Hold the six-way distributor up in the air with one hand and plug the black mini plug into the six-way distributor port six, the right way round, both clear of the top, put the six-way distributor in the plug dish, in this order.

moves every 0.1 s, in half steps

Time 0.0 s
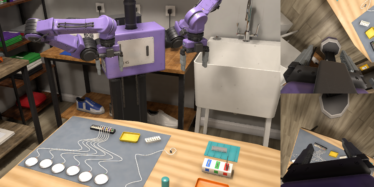C527 R459639572500600500596500530094e377590587 L554632558500600500404500471094e586573636

hold
R508504490498510500500e506502489 L500504498500496500500
R520510474496528501500e518504474 L501510496500488502500
R539522448494554499500 L501518494499478504500
R557532422491578498500 L502526489499468506500
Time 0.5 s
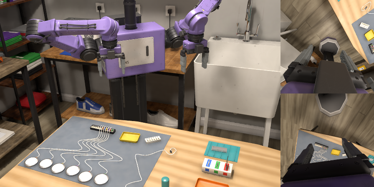C527 R462640569500600498598501518094e379590584 L554634558499600500406499466094e585574636

R572540405489596494500 L504532487499462506500
R578542396486606492500 L504534487499460506500
R580544393484610491500e586478451 L504534487499460506500
R580544393484612489500 L502534487499460506500
R580544393483612487500 L502534487501458508500
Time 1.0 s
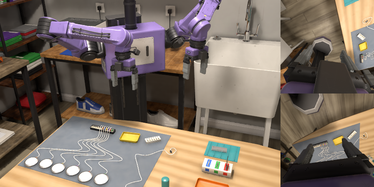C527 R478649548499599489583494444094e396586574 L555641555495600498420495440094e585574634

R580544393485610483500 L502536487501458508460e502506489
R580546393484610481500 L502536487501458508460
R578546396484610479460 L502538487501460508460
R578546396483610477460 L502538487501460508481
R576546398483608475460 L504538487501460508500
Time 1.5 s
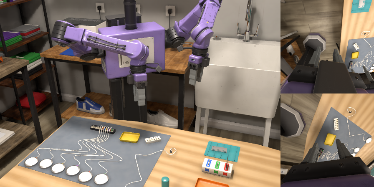C527 R494658527500598480520480404054e414588565 L555648552490599498441492420042e584574632

R576548398483608473466 L502538487503460507500
R574548398484608470500 L502540487503460507500
R575550400484608468500 L502540487503460507500
R573550401484606466500 L502542489503458507500e499508486
R572552405483606465500 L502546489503458507500e501510486
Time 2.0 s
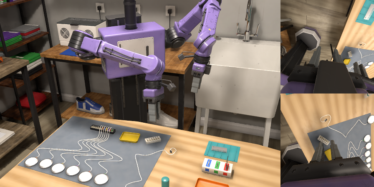C527 R508667510500596471453475416024e433597559 L555655550486599497464492407042e583575629

R568554408483604463500 L502550491503460507500
R565560412484604460500 L500554492503462507500
R560566418484604458500 L501556494503466507500
R547566434486594460500 L499548496503474506500
R533564457487578466500
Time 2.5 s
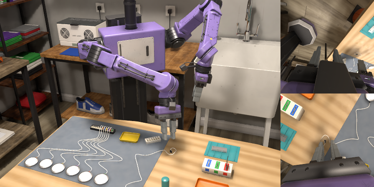C527 R521679493501593462405489471024e450613558 L556666548482598495489493401042e583577626

R516552477489556476500 L500512500
R506534491493534485500
R501518496496518491500 L498500502
hold
hold
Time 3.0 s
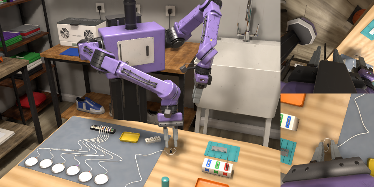C527 R523687490501591458400500497024e454618558 L556668548482598495491493401042e583578625

hold
R500500500498500500490
R500510498498502500500
R499522496498506500500
R499532496
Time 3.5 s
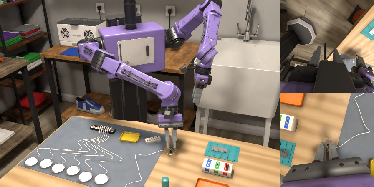C527 R523689490501590457400500498014e454619558 L556668549482598495491493401042e583578625

R500534498
R500528498
R500520500
hold
hold
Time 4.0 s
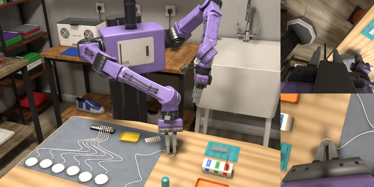C527 R523693489500590457400500500014e455622558 L556668549482598495491493401042e583578625

hold
R500502500500500500486
hold
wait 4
R500490500
R496480501
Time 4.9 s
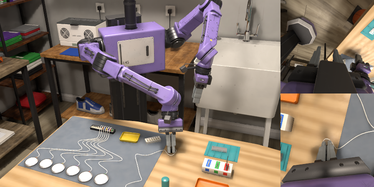C527 R523693489500590457400500500007e455622558 L556668549482598495491493401042e583578625

R483466505502492500500
R465460511502484500500
R448468516502476500500
R437482520502470500500
R435504522502470500500
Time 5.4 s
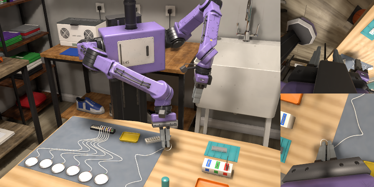C527 R517687491504591458400500491007e444615555 L556668549481598495491493401042e583578625

R439520520500472500500
R456530516500480502500
R475532509
R491526504
R498518500
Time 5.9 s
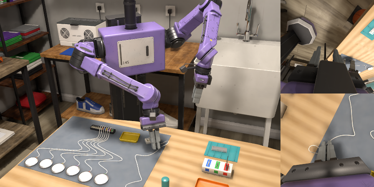C527 R508692494510591459403500476007e433614553 L556668548481598495491493401042e583578625

hold
hold
hold
hold
R504490501
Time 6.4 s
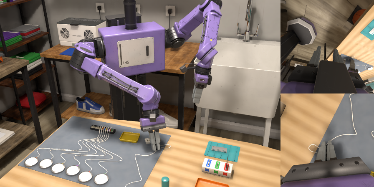C527 R508693494510591459403500476007e433615553 L556668549481598495491493401042e583578625

R511478502500504500500
R526468509502516500500
R538466519502532500500
R548474526504544499500
R548486530502550500500
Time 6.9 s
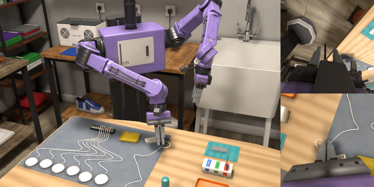C527 R514687497503591459400500492007e439613555 L556668549482598495491493401042e583578625

R546496530500550500500
R545504532498550502500
R545510534498552502500
R545518536496550501500
R538526531496538501500
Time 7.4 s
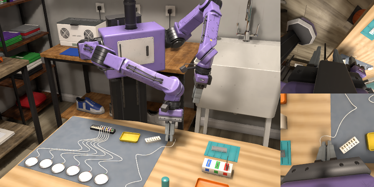C527 R523689503488591460404500527007e455615559 L556668548482598495491493401042e583578625

R527530525496522501500
R513526516498510500500
R505518507
hold
hold
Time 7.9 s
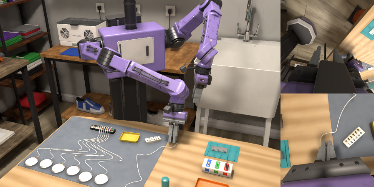C527 R525693506485590460406500534007e461618561 L556668548482598495491493401042e583578625

hold
R500500500502500500510
R498500500502500500506
hold
R500490500
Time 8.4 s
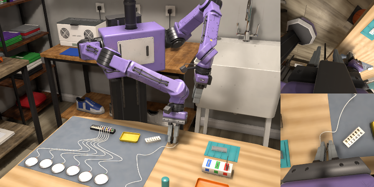C527 R525693506486591461406500534013e460618561 L556668548481598495491493401042e583578625

R500482502502500500500
R503474506511498496500
R506474511525498491500
R509480515534496487500
R512488518540496486527
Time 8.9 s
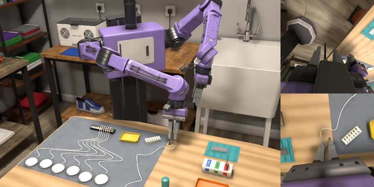C527 R526689508490596472405500533013e459617561 L556668549481598495491493401042e583578625

R512494518542494486500
R512496518540494484500
R509498517534496487500
R509500515528496489500
R506500509519498492500
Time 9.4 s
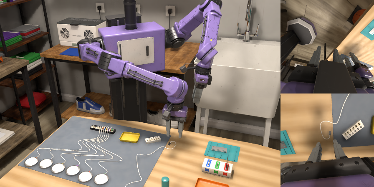C527 R528688511499600497404500529040e461622561 L556668548482598495491493401042e583578625

hold
hold
R500500500502500500500
hold
hold
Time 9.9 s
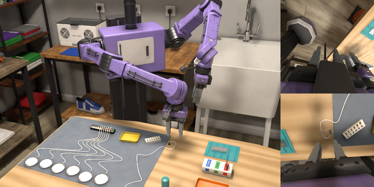C527 R529688511500600500404500529040e462623562 L556668548482598495491493401042e583578625

hold
hold
R490504492500514502516
R485510483500526502500
R479518475500534502500
R481524477500532502500
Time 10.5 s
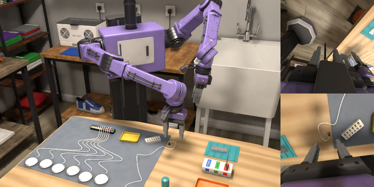C527 R527690509499600501408499539056e463625562 L556668549481598495491493401042e583578625

R487526484
R492524491500512500500
R498520498
R500514500
hold
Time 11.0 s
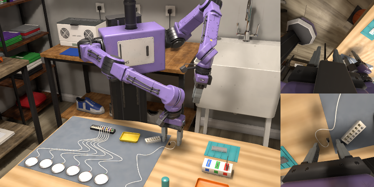C527 R525694507499600501412499548056e464628563 L556668548481598495491493401042e583578625

R500504500
R500504500
R500504500500500500460
R500504500500500500460
R502504500500500500460
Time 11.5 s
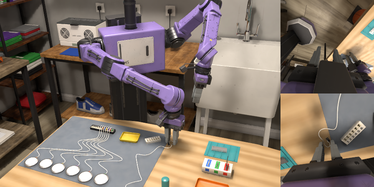C527 R525694507499600500412499548016e464628563 L555668549482598495491493401042e583578625

hold
hold
hold
hold
hold
R500504498500494498510
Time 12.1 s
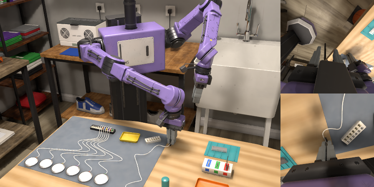C527 R525694507499600500412499548011e464628563 L556668549482598495491493401042e583578625

R500502498500488498506
R497502496500482498500
R497502494500482498500
R497502494500486498500
hold
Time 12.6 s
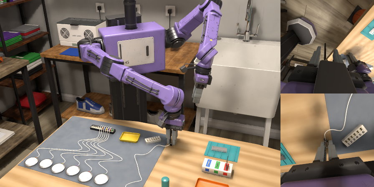C527 R525694507500600500408500539013e463628562 L556668549481598495491493401042e583578625

hold
hold
R497502496
hold
hold
R497502496
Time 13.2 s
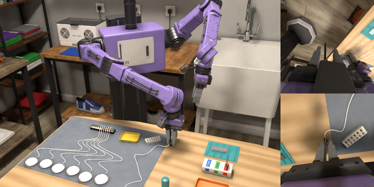C527 R525694506501600500407500538013e463628562 L556668549481598495491493401042e583578625

R497502496500500502487
hold
R500502498
hold
hold
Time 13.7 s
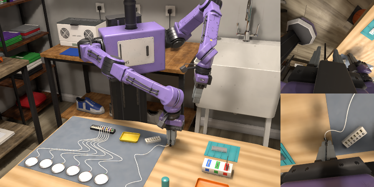C527 R525694506500600501407500538007e464628563 L556668549481598495491493401042e583578625

hold
R500500500
R500498498498500500529
hold
R498498498
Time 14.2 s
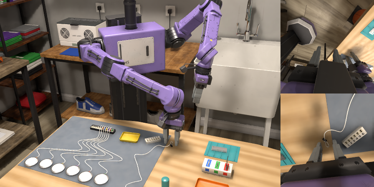C527 R525694506500600500407500538036e464628563 L556668548481598495491493401042e583578625

hold
hold
R502498498
R501500496
R501502496
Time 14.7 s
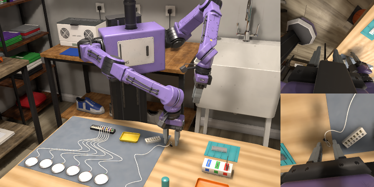C527 R525694505500600500407500538036e464628563 L556668548481598495491493401042e583578625

R500504498
hold
hold
hold
R498500498500488500500
R496498499500476500492
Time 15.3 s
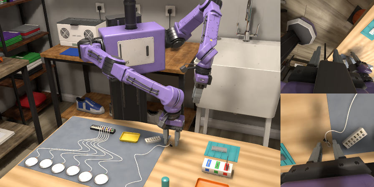C527 R525694505500600500407500535036e465629563 L556668549481598495491493401042e583578625

R496496499500462500500
R494496499500456500500
R496498501500454500500
R496500501500456500500
R496504499500468500500
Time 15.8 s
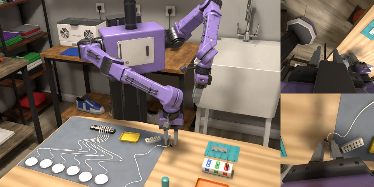C527 R524694505500600500400500507028e463628562 L556668548481598495491493401042e583578625

R498506500
hold
hold
hold
R500504500502500500492
hold
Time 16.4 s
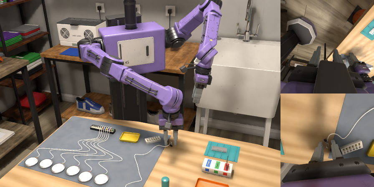C527 R523694505500600500400500502020e463628562 L556668549482598495491493401042e583578625

hold
R502502500500502500500
hold
R502502500500502500480
hold
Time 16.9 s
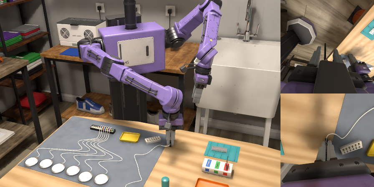C527 R523694505500600500400500502003e463628562 L556668549482598495491493401042e583578625

R500506502500500500500
hold
hold
hold
hold
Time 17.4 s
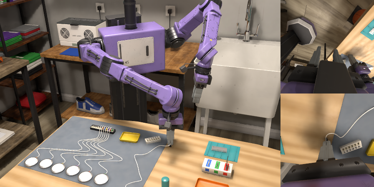C527 R523693505500600499400500502000e463628562 L556668549482598495491493401042e583578625

R502506502502500500512
R502504502
R502506500502502500500
R502508500502506500500
R504508499502510500500
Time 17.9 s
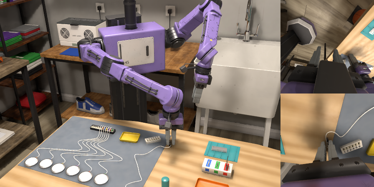C527 R524693505500600500400500503013e463628562 L556668549482598495491493401042e583578625

R506508499500512500500
R506508499500510500500
hold
hold
hold
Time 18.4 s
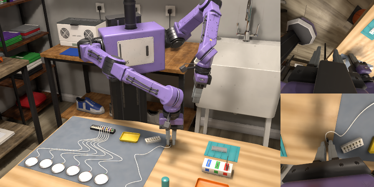C527 R524693505499600499400499509013e465629563 L555668549482598495491493401042e583578625

R502504500
R500498500502500498511
hold
hold
hold
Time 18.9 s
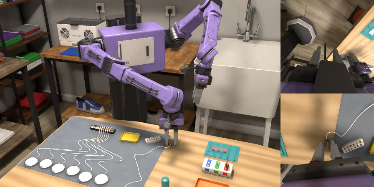C527 R524693505500600500400500509024e464628562 L556668548481598495491493401042e583578625

hold
R500502500
R500504500
R500508500
R500508500
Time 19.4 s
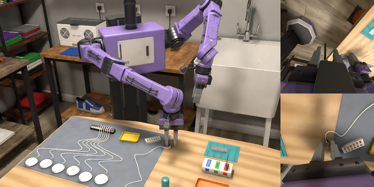C527 R524694505500600500400500509024e464628562 L556668548481598495491493401042e583578625

hold
R500504500
hold
hold
R502502500
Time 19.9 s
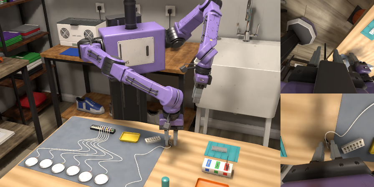C527 R524694505500600500400500509024e464629563 L556668549481598495491493401042e583578625

R504500499
R506502499
R508502499500500498500
R508502499
R506504499
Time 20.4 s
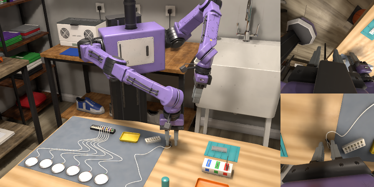C527 R525694505500600500400500509024e466630564 L556668549482598495491493401042e583578625

hold
hold
hold
R502504500500500498497
hold
R502504500500500498497
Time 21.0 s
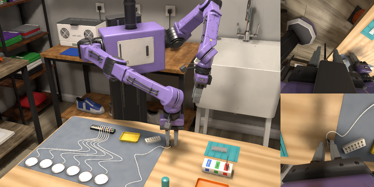C527 R525694505501600500400501509022e466629564 L556668549482598495491493401042e583578625

hold
R502504500500500500497
hold
R502504500500500500497
hold
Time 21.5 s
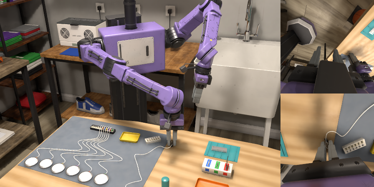C527 R525694505501600500400501509013e466630564 L556668549482598495491493401042e583578625

R502500498500500500497
hold
R500500500500500500497
hold
R500500500500500500497
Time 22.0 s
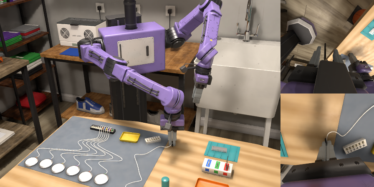C527 R525695505501600500400501509005e466630564 L556668548481598495491493401042e583578625

hold
hold
R500500500500500500508
hold
hold
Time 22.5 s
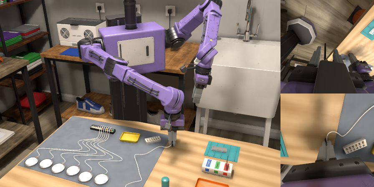C527 R525695504501600500400501509005e467630564 L556668548481598495491493401042e583578625

hold
hold
R500500500500500500490
hold
hold
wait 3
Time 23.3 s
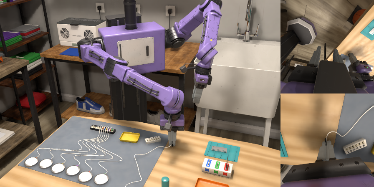C527 R525695504501600500400501509004e467630564 L556668548481598495491493401042e583578625

R494482501
R486464503502502498500 L497500496
R464436501508510488500 L481504485502496500500
R439418501518518478500 L458510471502492500500
R420416499529528468500 L432516452502488500500e455514443
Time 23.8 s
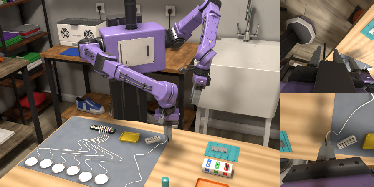C527 R521687505505600503401505513004e456623558 L554668547481598495493494400042e581578623

R410426499535532461500 L411522437502486500500e440522430
R410440497541534460500 L401524427502484500500e428530422
R412448498544534461500 L396528426504482499500e420534421
R413454500546534465500 L394528424502482502500
R412458506549532468500 L394528424502482502500
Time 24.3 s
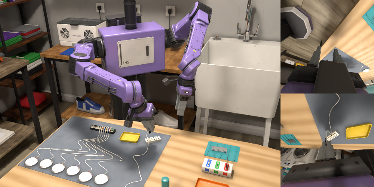C527 R502673504535590526412523541004e429620552 L533674531482598496505497400042e568584608

R410462511554530472500 L394528424502482502500
R413464514556528473500 L396530424502480500500
R414466518559526477500 L396534424502480500500
R415468522561524480500 L401538427502480500500
R413470527562522482500 L415540439502482500500
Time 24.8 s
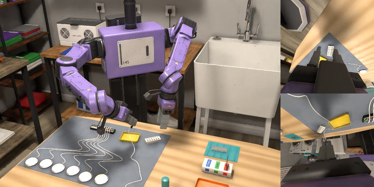C527 R485667507555568548425515565004e414624553 L513680516483599497518500402042e549597595

R416472528562518484500 L434542453500484500500
R426476526555514488500 L458532469500488500500
R441480523545510491500 L476522482
R463488517531506494500 L490510492498496500500
R479492510520502496500
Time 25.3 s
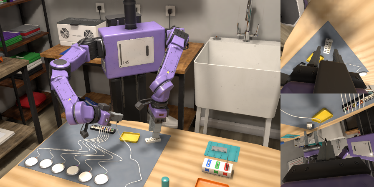C527 R472662511564546561432498573004e406628555 L506686511483599496525500403042e540610591

R491496506
hold
hold
hold
L502512500500500500491
L502526498
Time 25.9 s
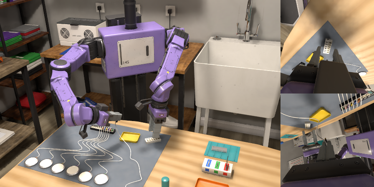C527 R472662512564544563431496573004e406628555 L506686511483598495525500403042e540609591

L502538498
L500540498
L500532500
L498524502
hold
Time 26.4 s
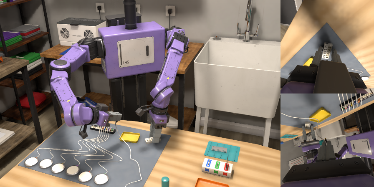C527 R472662511564544563432496573004e406628555 L506693511483598496525500403033e539614590

hold
R500500500 L500502500
L500502500500498500467
hold
hold
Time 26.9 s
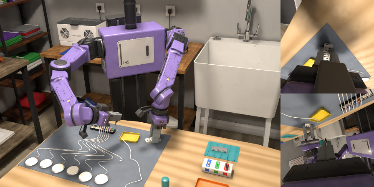C527 R472662511564544563432496573004e406628555 L506693511483598495525500403024e539614590

hold
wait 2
R504496501 L500482500500502500500
R509494502 L500464500498504500500
R516488507 L496444503493516505500e522458508
R522482510 L493434507488530510500e535446512
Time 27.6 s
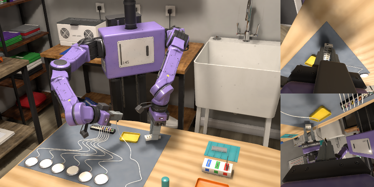C527 R473661512564544563431496573004e407628555 L506688511482598494521498402024e540611590

R527480513 L490438510482540514500e546442516
R529478513 L488448510478546514500e548448515
R529480513 L486458511476548513500e548458515
R529482513 L486466511476548513500
R529484515 L486468511474546511500
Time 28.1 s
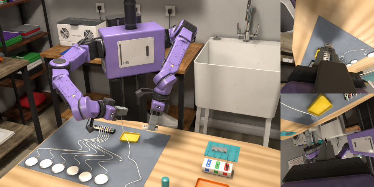C527 R479657515564544563431496573004e406627555 L503679513471595487491483402024e549601593

R531484514 L488470510474546511500
R532486516 L488472510471546509500
R532488516 L488474510471546509500
R534492516 L487476508469544510500
R534494516500502500500 L487478508467544508500
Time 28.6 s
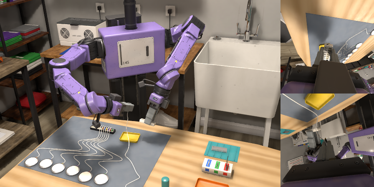C527 R485655518564545563431496573004e406626555 L501673514460589479463463415024e558597597

R534496516 L488478510467542508500
R532500516 L488478510467540506500
R525502516 L490480510471534506500
R521504512 L491484508476528504500
R514502508 L495490505484518503500
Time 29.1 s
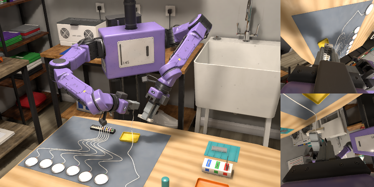C527 R490655521564545562432496573004e406627555 L499670516450582472446446436024e566597599

R509502504 L496494503492512501500
L498498502496506501500
hold
L500498500
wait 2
R505504505498496500500
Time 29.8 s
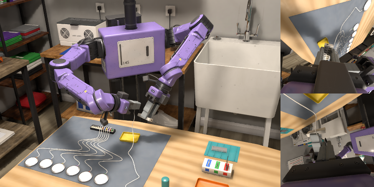C527 R491655521564545562432496573004e406627555 L498669516449581472444444439024e568597600

R512508512494492499500
R524516518
R530520521496494501500
R528522519
R523520514
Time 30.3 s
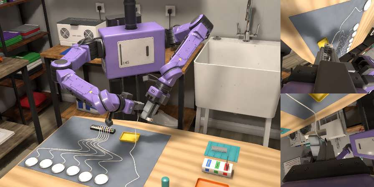C527 R495658524562546564429498570004e408628554 L498669516449581472444444439024e568597600

R514516508
R507512503
R502506500
R500504498
hold
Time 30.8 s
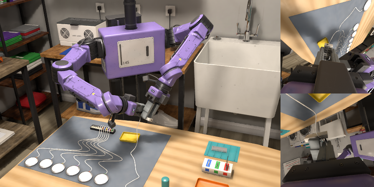C527 R497661525562546564429498570004e409629554 L498669516449581472444444439024e568597600

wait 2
R498500500
hold
R498502498
R498502498
R497504496
R497506496
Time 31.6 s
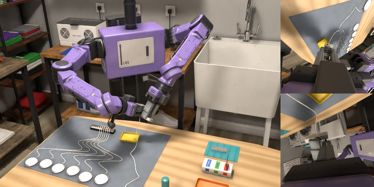C527 R496661525562546564429498570004e409629554 L498669516449581472444444439024e568597599

R495510495
R495510495500500500500
R495510497
hold
hold
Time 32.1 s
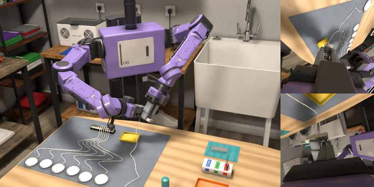C527 R496662524562545564429498570004e410630554 L498670516450581471444444439024e567597599

hold
R497508496
R495510495
R495512493
R493514493
R493516493
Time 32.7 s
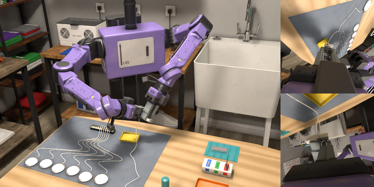C527 R496663524562545565429498570004e410630554 L498670516450582471444444439024e567597599

R493516493
hold
hold
hold
R495512495
R493514493
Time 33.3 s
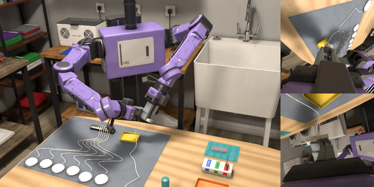C527 R495664523562545565429498570004e410630554 L498670516450582471444444439024e567597599

hold
R493512495
R498504498
R503496504
R505490505
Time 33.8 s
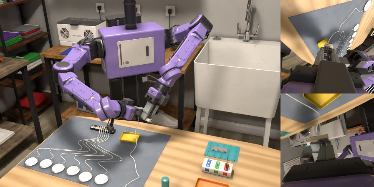C527 R495664523562545564429498570004e410630554 L498670516450582471444444439024e567597599

R505488507
R505490505
hold
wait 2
R500500500
R498504500
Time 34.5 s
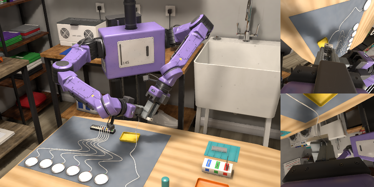C527 R496662524562546564429498570004e409629554 L498669516449581472444444439024e568597600

hold
R498504500500500500510
R500502500500500500506
R498500502
hold
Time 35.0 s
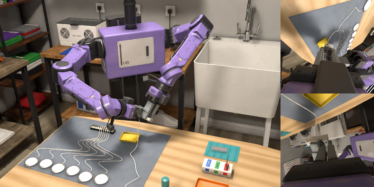C527 R496663524562546564429498570010e409630554 L498669516449581472444444439024e568597600

hold
hold
hold
R495494493
R485488485
R463478468498500502500
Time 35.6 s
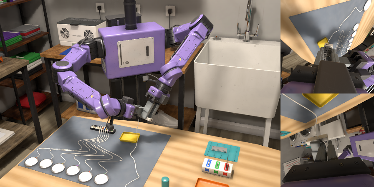C527 R495662523562546564429498570010e409629554 L498669516449581472444444439024e568597600

R449470457497500505500 Le506506499
R454474462 Le518520497
R473484477496500503500 Le529536494
R490494492 Le535550493
Le537560493
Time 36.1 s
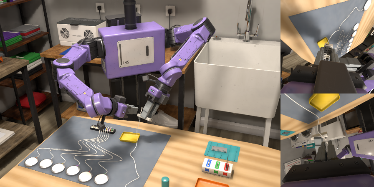C527 R488658517561548563429498571010e410626554 L498669516449581472444444439024e571601599

L500500500e535568493
R489498494498500502500 L498502498502498500500e523562492
R463492474491500508500 L489506496507494497500e498540488
R437484455487500515500 L478514492515488495500e465520478
R418480442481500520500 L461524489525480491500e434504472
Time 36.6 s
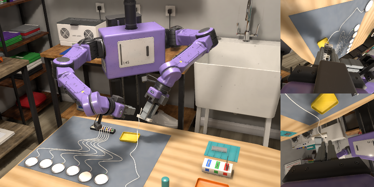C527 R484657514559553561429498571010e410624554 L497670516450583474445447436024e574612597

R409480438478498523500 L451532487530472488500e410504466
R407482436476498523500 L446536486534468485500
R405482437476498525500 L446538486534466484500
R405482437476500525500 L449540489533466482500
R409482440476500525500 L452542495533466482500
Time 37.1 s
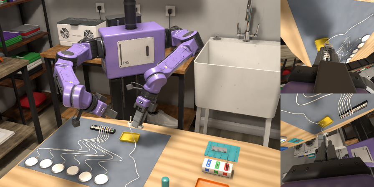C527 R465654501550570552429498571010e416617554 L487677513463592485457469416024e554614590

R421486450481500520500 L458546504533466480500
R444486464485500515500e582512493 L466546513529468480500
R470490479e564518494 L482544522521474484500
R490492490493498505500 L495534525514480489500
L504522520
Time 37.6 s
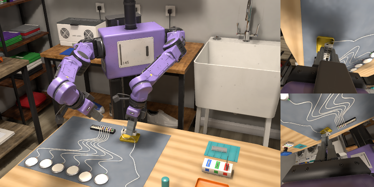C527 R454652493543579544430498571010e428618553 L481686515476597497473490404024e536620589

L502510512504496497500
hold
hold
hold
L500506502502500502500
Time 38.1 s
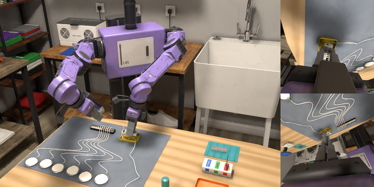C527 R454652493542579544429499571010e428618553 L481687516477597498474492404024e536620589

L500514502503500504500
L498520502
L498522500
L500518500
L500514500500500500510
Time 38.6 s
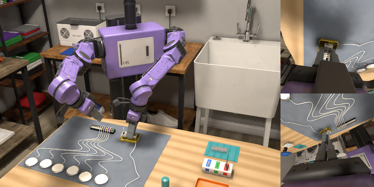C527 R454652493542579544429498571010e428618553 L481691517476597499475493404024e536622589

L502506500500500500506
hold
L500504502
hold
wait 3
L502488502
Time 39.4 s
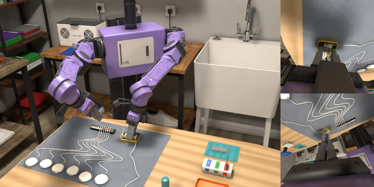C527 R454652494542579544429499571010e428618553 L481691517475597499475492404030e536623589

L504470501
L512438500
L522412498
L540398497
L553400498
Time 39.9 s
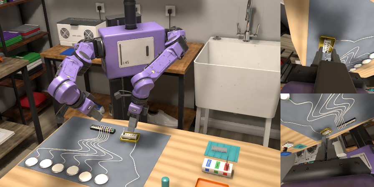C527 R454652494542579544429499571010e428618553 L484680516476597499475492404030e539616589

L559414499e548456507
L553430500
L536456499
hold
hold
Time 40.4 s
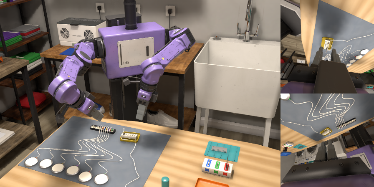C527 R455652494542579544429499571010e428619553 L493667516475597499475492404030e546609591

L500498500
hold
hold
R509512502494496503500e458464504 L517496517500500498500
R521520504487492505512e434448508 L533490533501500496500
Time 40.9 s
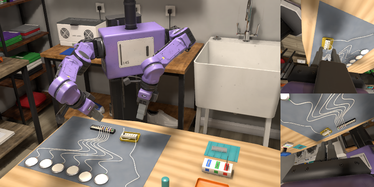C527 R455653494541580544428498570010e428618553 L494667517476597499474493404030e547609591

R542534506475484509500e421442515 L556484550503500493500
R563542509466478513500 L569478566502500491500
R575552510458472516500 L582476576504500489500
R579560510455470519500 L587476581504500489500e592444548
R580566511455468519500 L579480575504500489500e580456546
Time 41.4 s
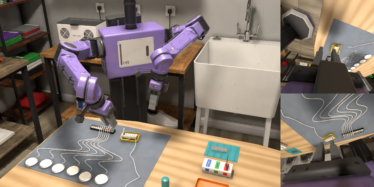C527 R465661496528590532419505558022e416609555 L506663529481598500474495403030e563597598

R578568512457466520500 L564482561504500491500
R578574512459464522500 L543488543
R575582510462464525500
R571594509466466525500
R565604510470468524500
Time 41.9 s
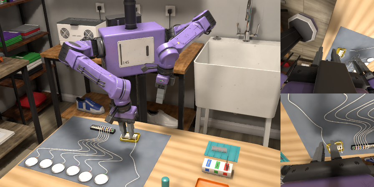C527 R482678498507599508406504534022e421609555 L515660537485599502474498403030e572593603

R548600507477476519500
R529582505 L500500500
R513554502
R502530502
hold
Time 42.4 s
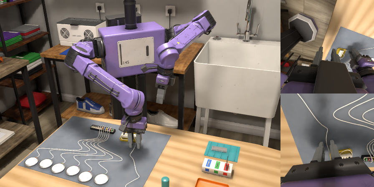C527 R487692499500600500403500525022e427613553 L515661537485599502474498403030e572593603

hold
R500500500
hold
hold
R500500500500500500497
hold
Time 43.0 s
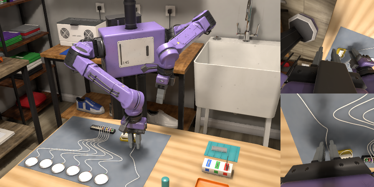C527 R487692499500600500403500525019e427614553 L515661537485599502474498403030e572593603

R500500500500500500497
hold
R500500500500500500497
hold
R500500500500500500497
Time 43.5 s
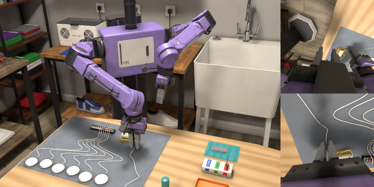C527 R487692499500600500403500525013e427614553 L515661537485599502474498403030e572593603

hold
R500498502500500500497
hold
R500498500500500500497
R499500494
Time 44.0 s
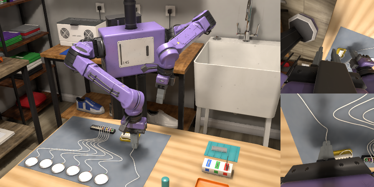C527 R487692499500600500403500525000e427614553 L515661537485599502474498403030e572593603

R497500486
R496500480
R495498474
R495498472
R495496472
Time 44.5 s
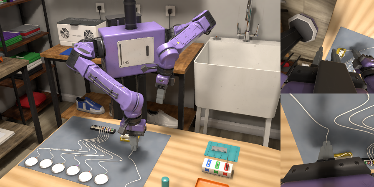C527 R486692495500600501403500525000e429615553 L515661537485599502474498403030e572593603

R496498476
R494498481
hold
hold
hold
hold
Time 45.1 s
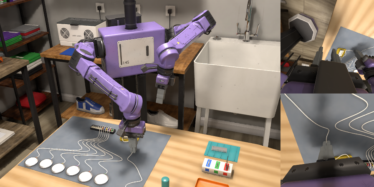C527 R485691492500600500403500525000e432617553 L515661537485599502474498403030e572593603

R500500500500500500522
hold
hold
hold
R500494500
R500480500
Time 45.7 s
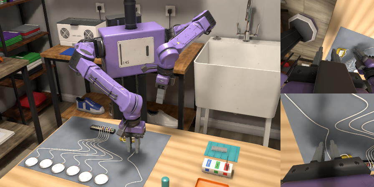C527 R485691492500600500403500525022e432617553 L515661537485599502474498403030e572593603

R498458498
R485434497499500496500
R470416493500500492500
R451408489504500487500
R436410486505500485500
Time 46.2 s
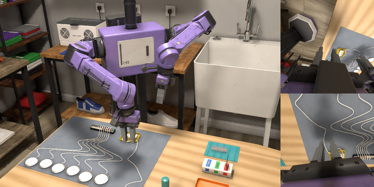C527 R480677490504600501403504525022e427611554 L515660537485599502474498403030e572593603

R428416485507500482500
R426424483507500482500
R432434484505500483500
R445450488504500487500
R464470495
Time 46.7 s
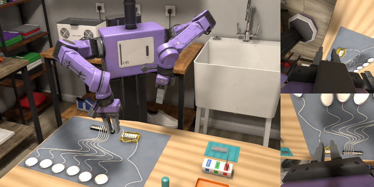C527 R467664487516599504404514526022e415606556 L515660537485599502474498403030e572593603

R483486497
R496494499502500500500
R500498500
hold
hold
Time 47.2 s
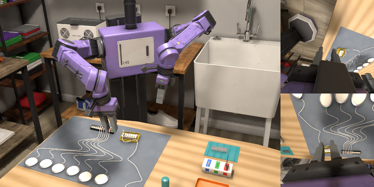C527 R466662487516598505404515526022e414606556 L515661537485599502474498403030e572593603

hold
hold
hold
hold
hold
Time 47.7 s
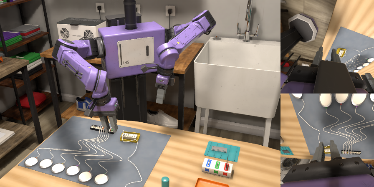C527 R466662487516599505404514526022e414606556 L515661537485599502474498403030e572593603

done
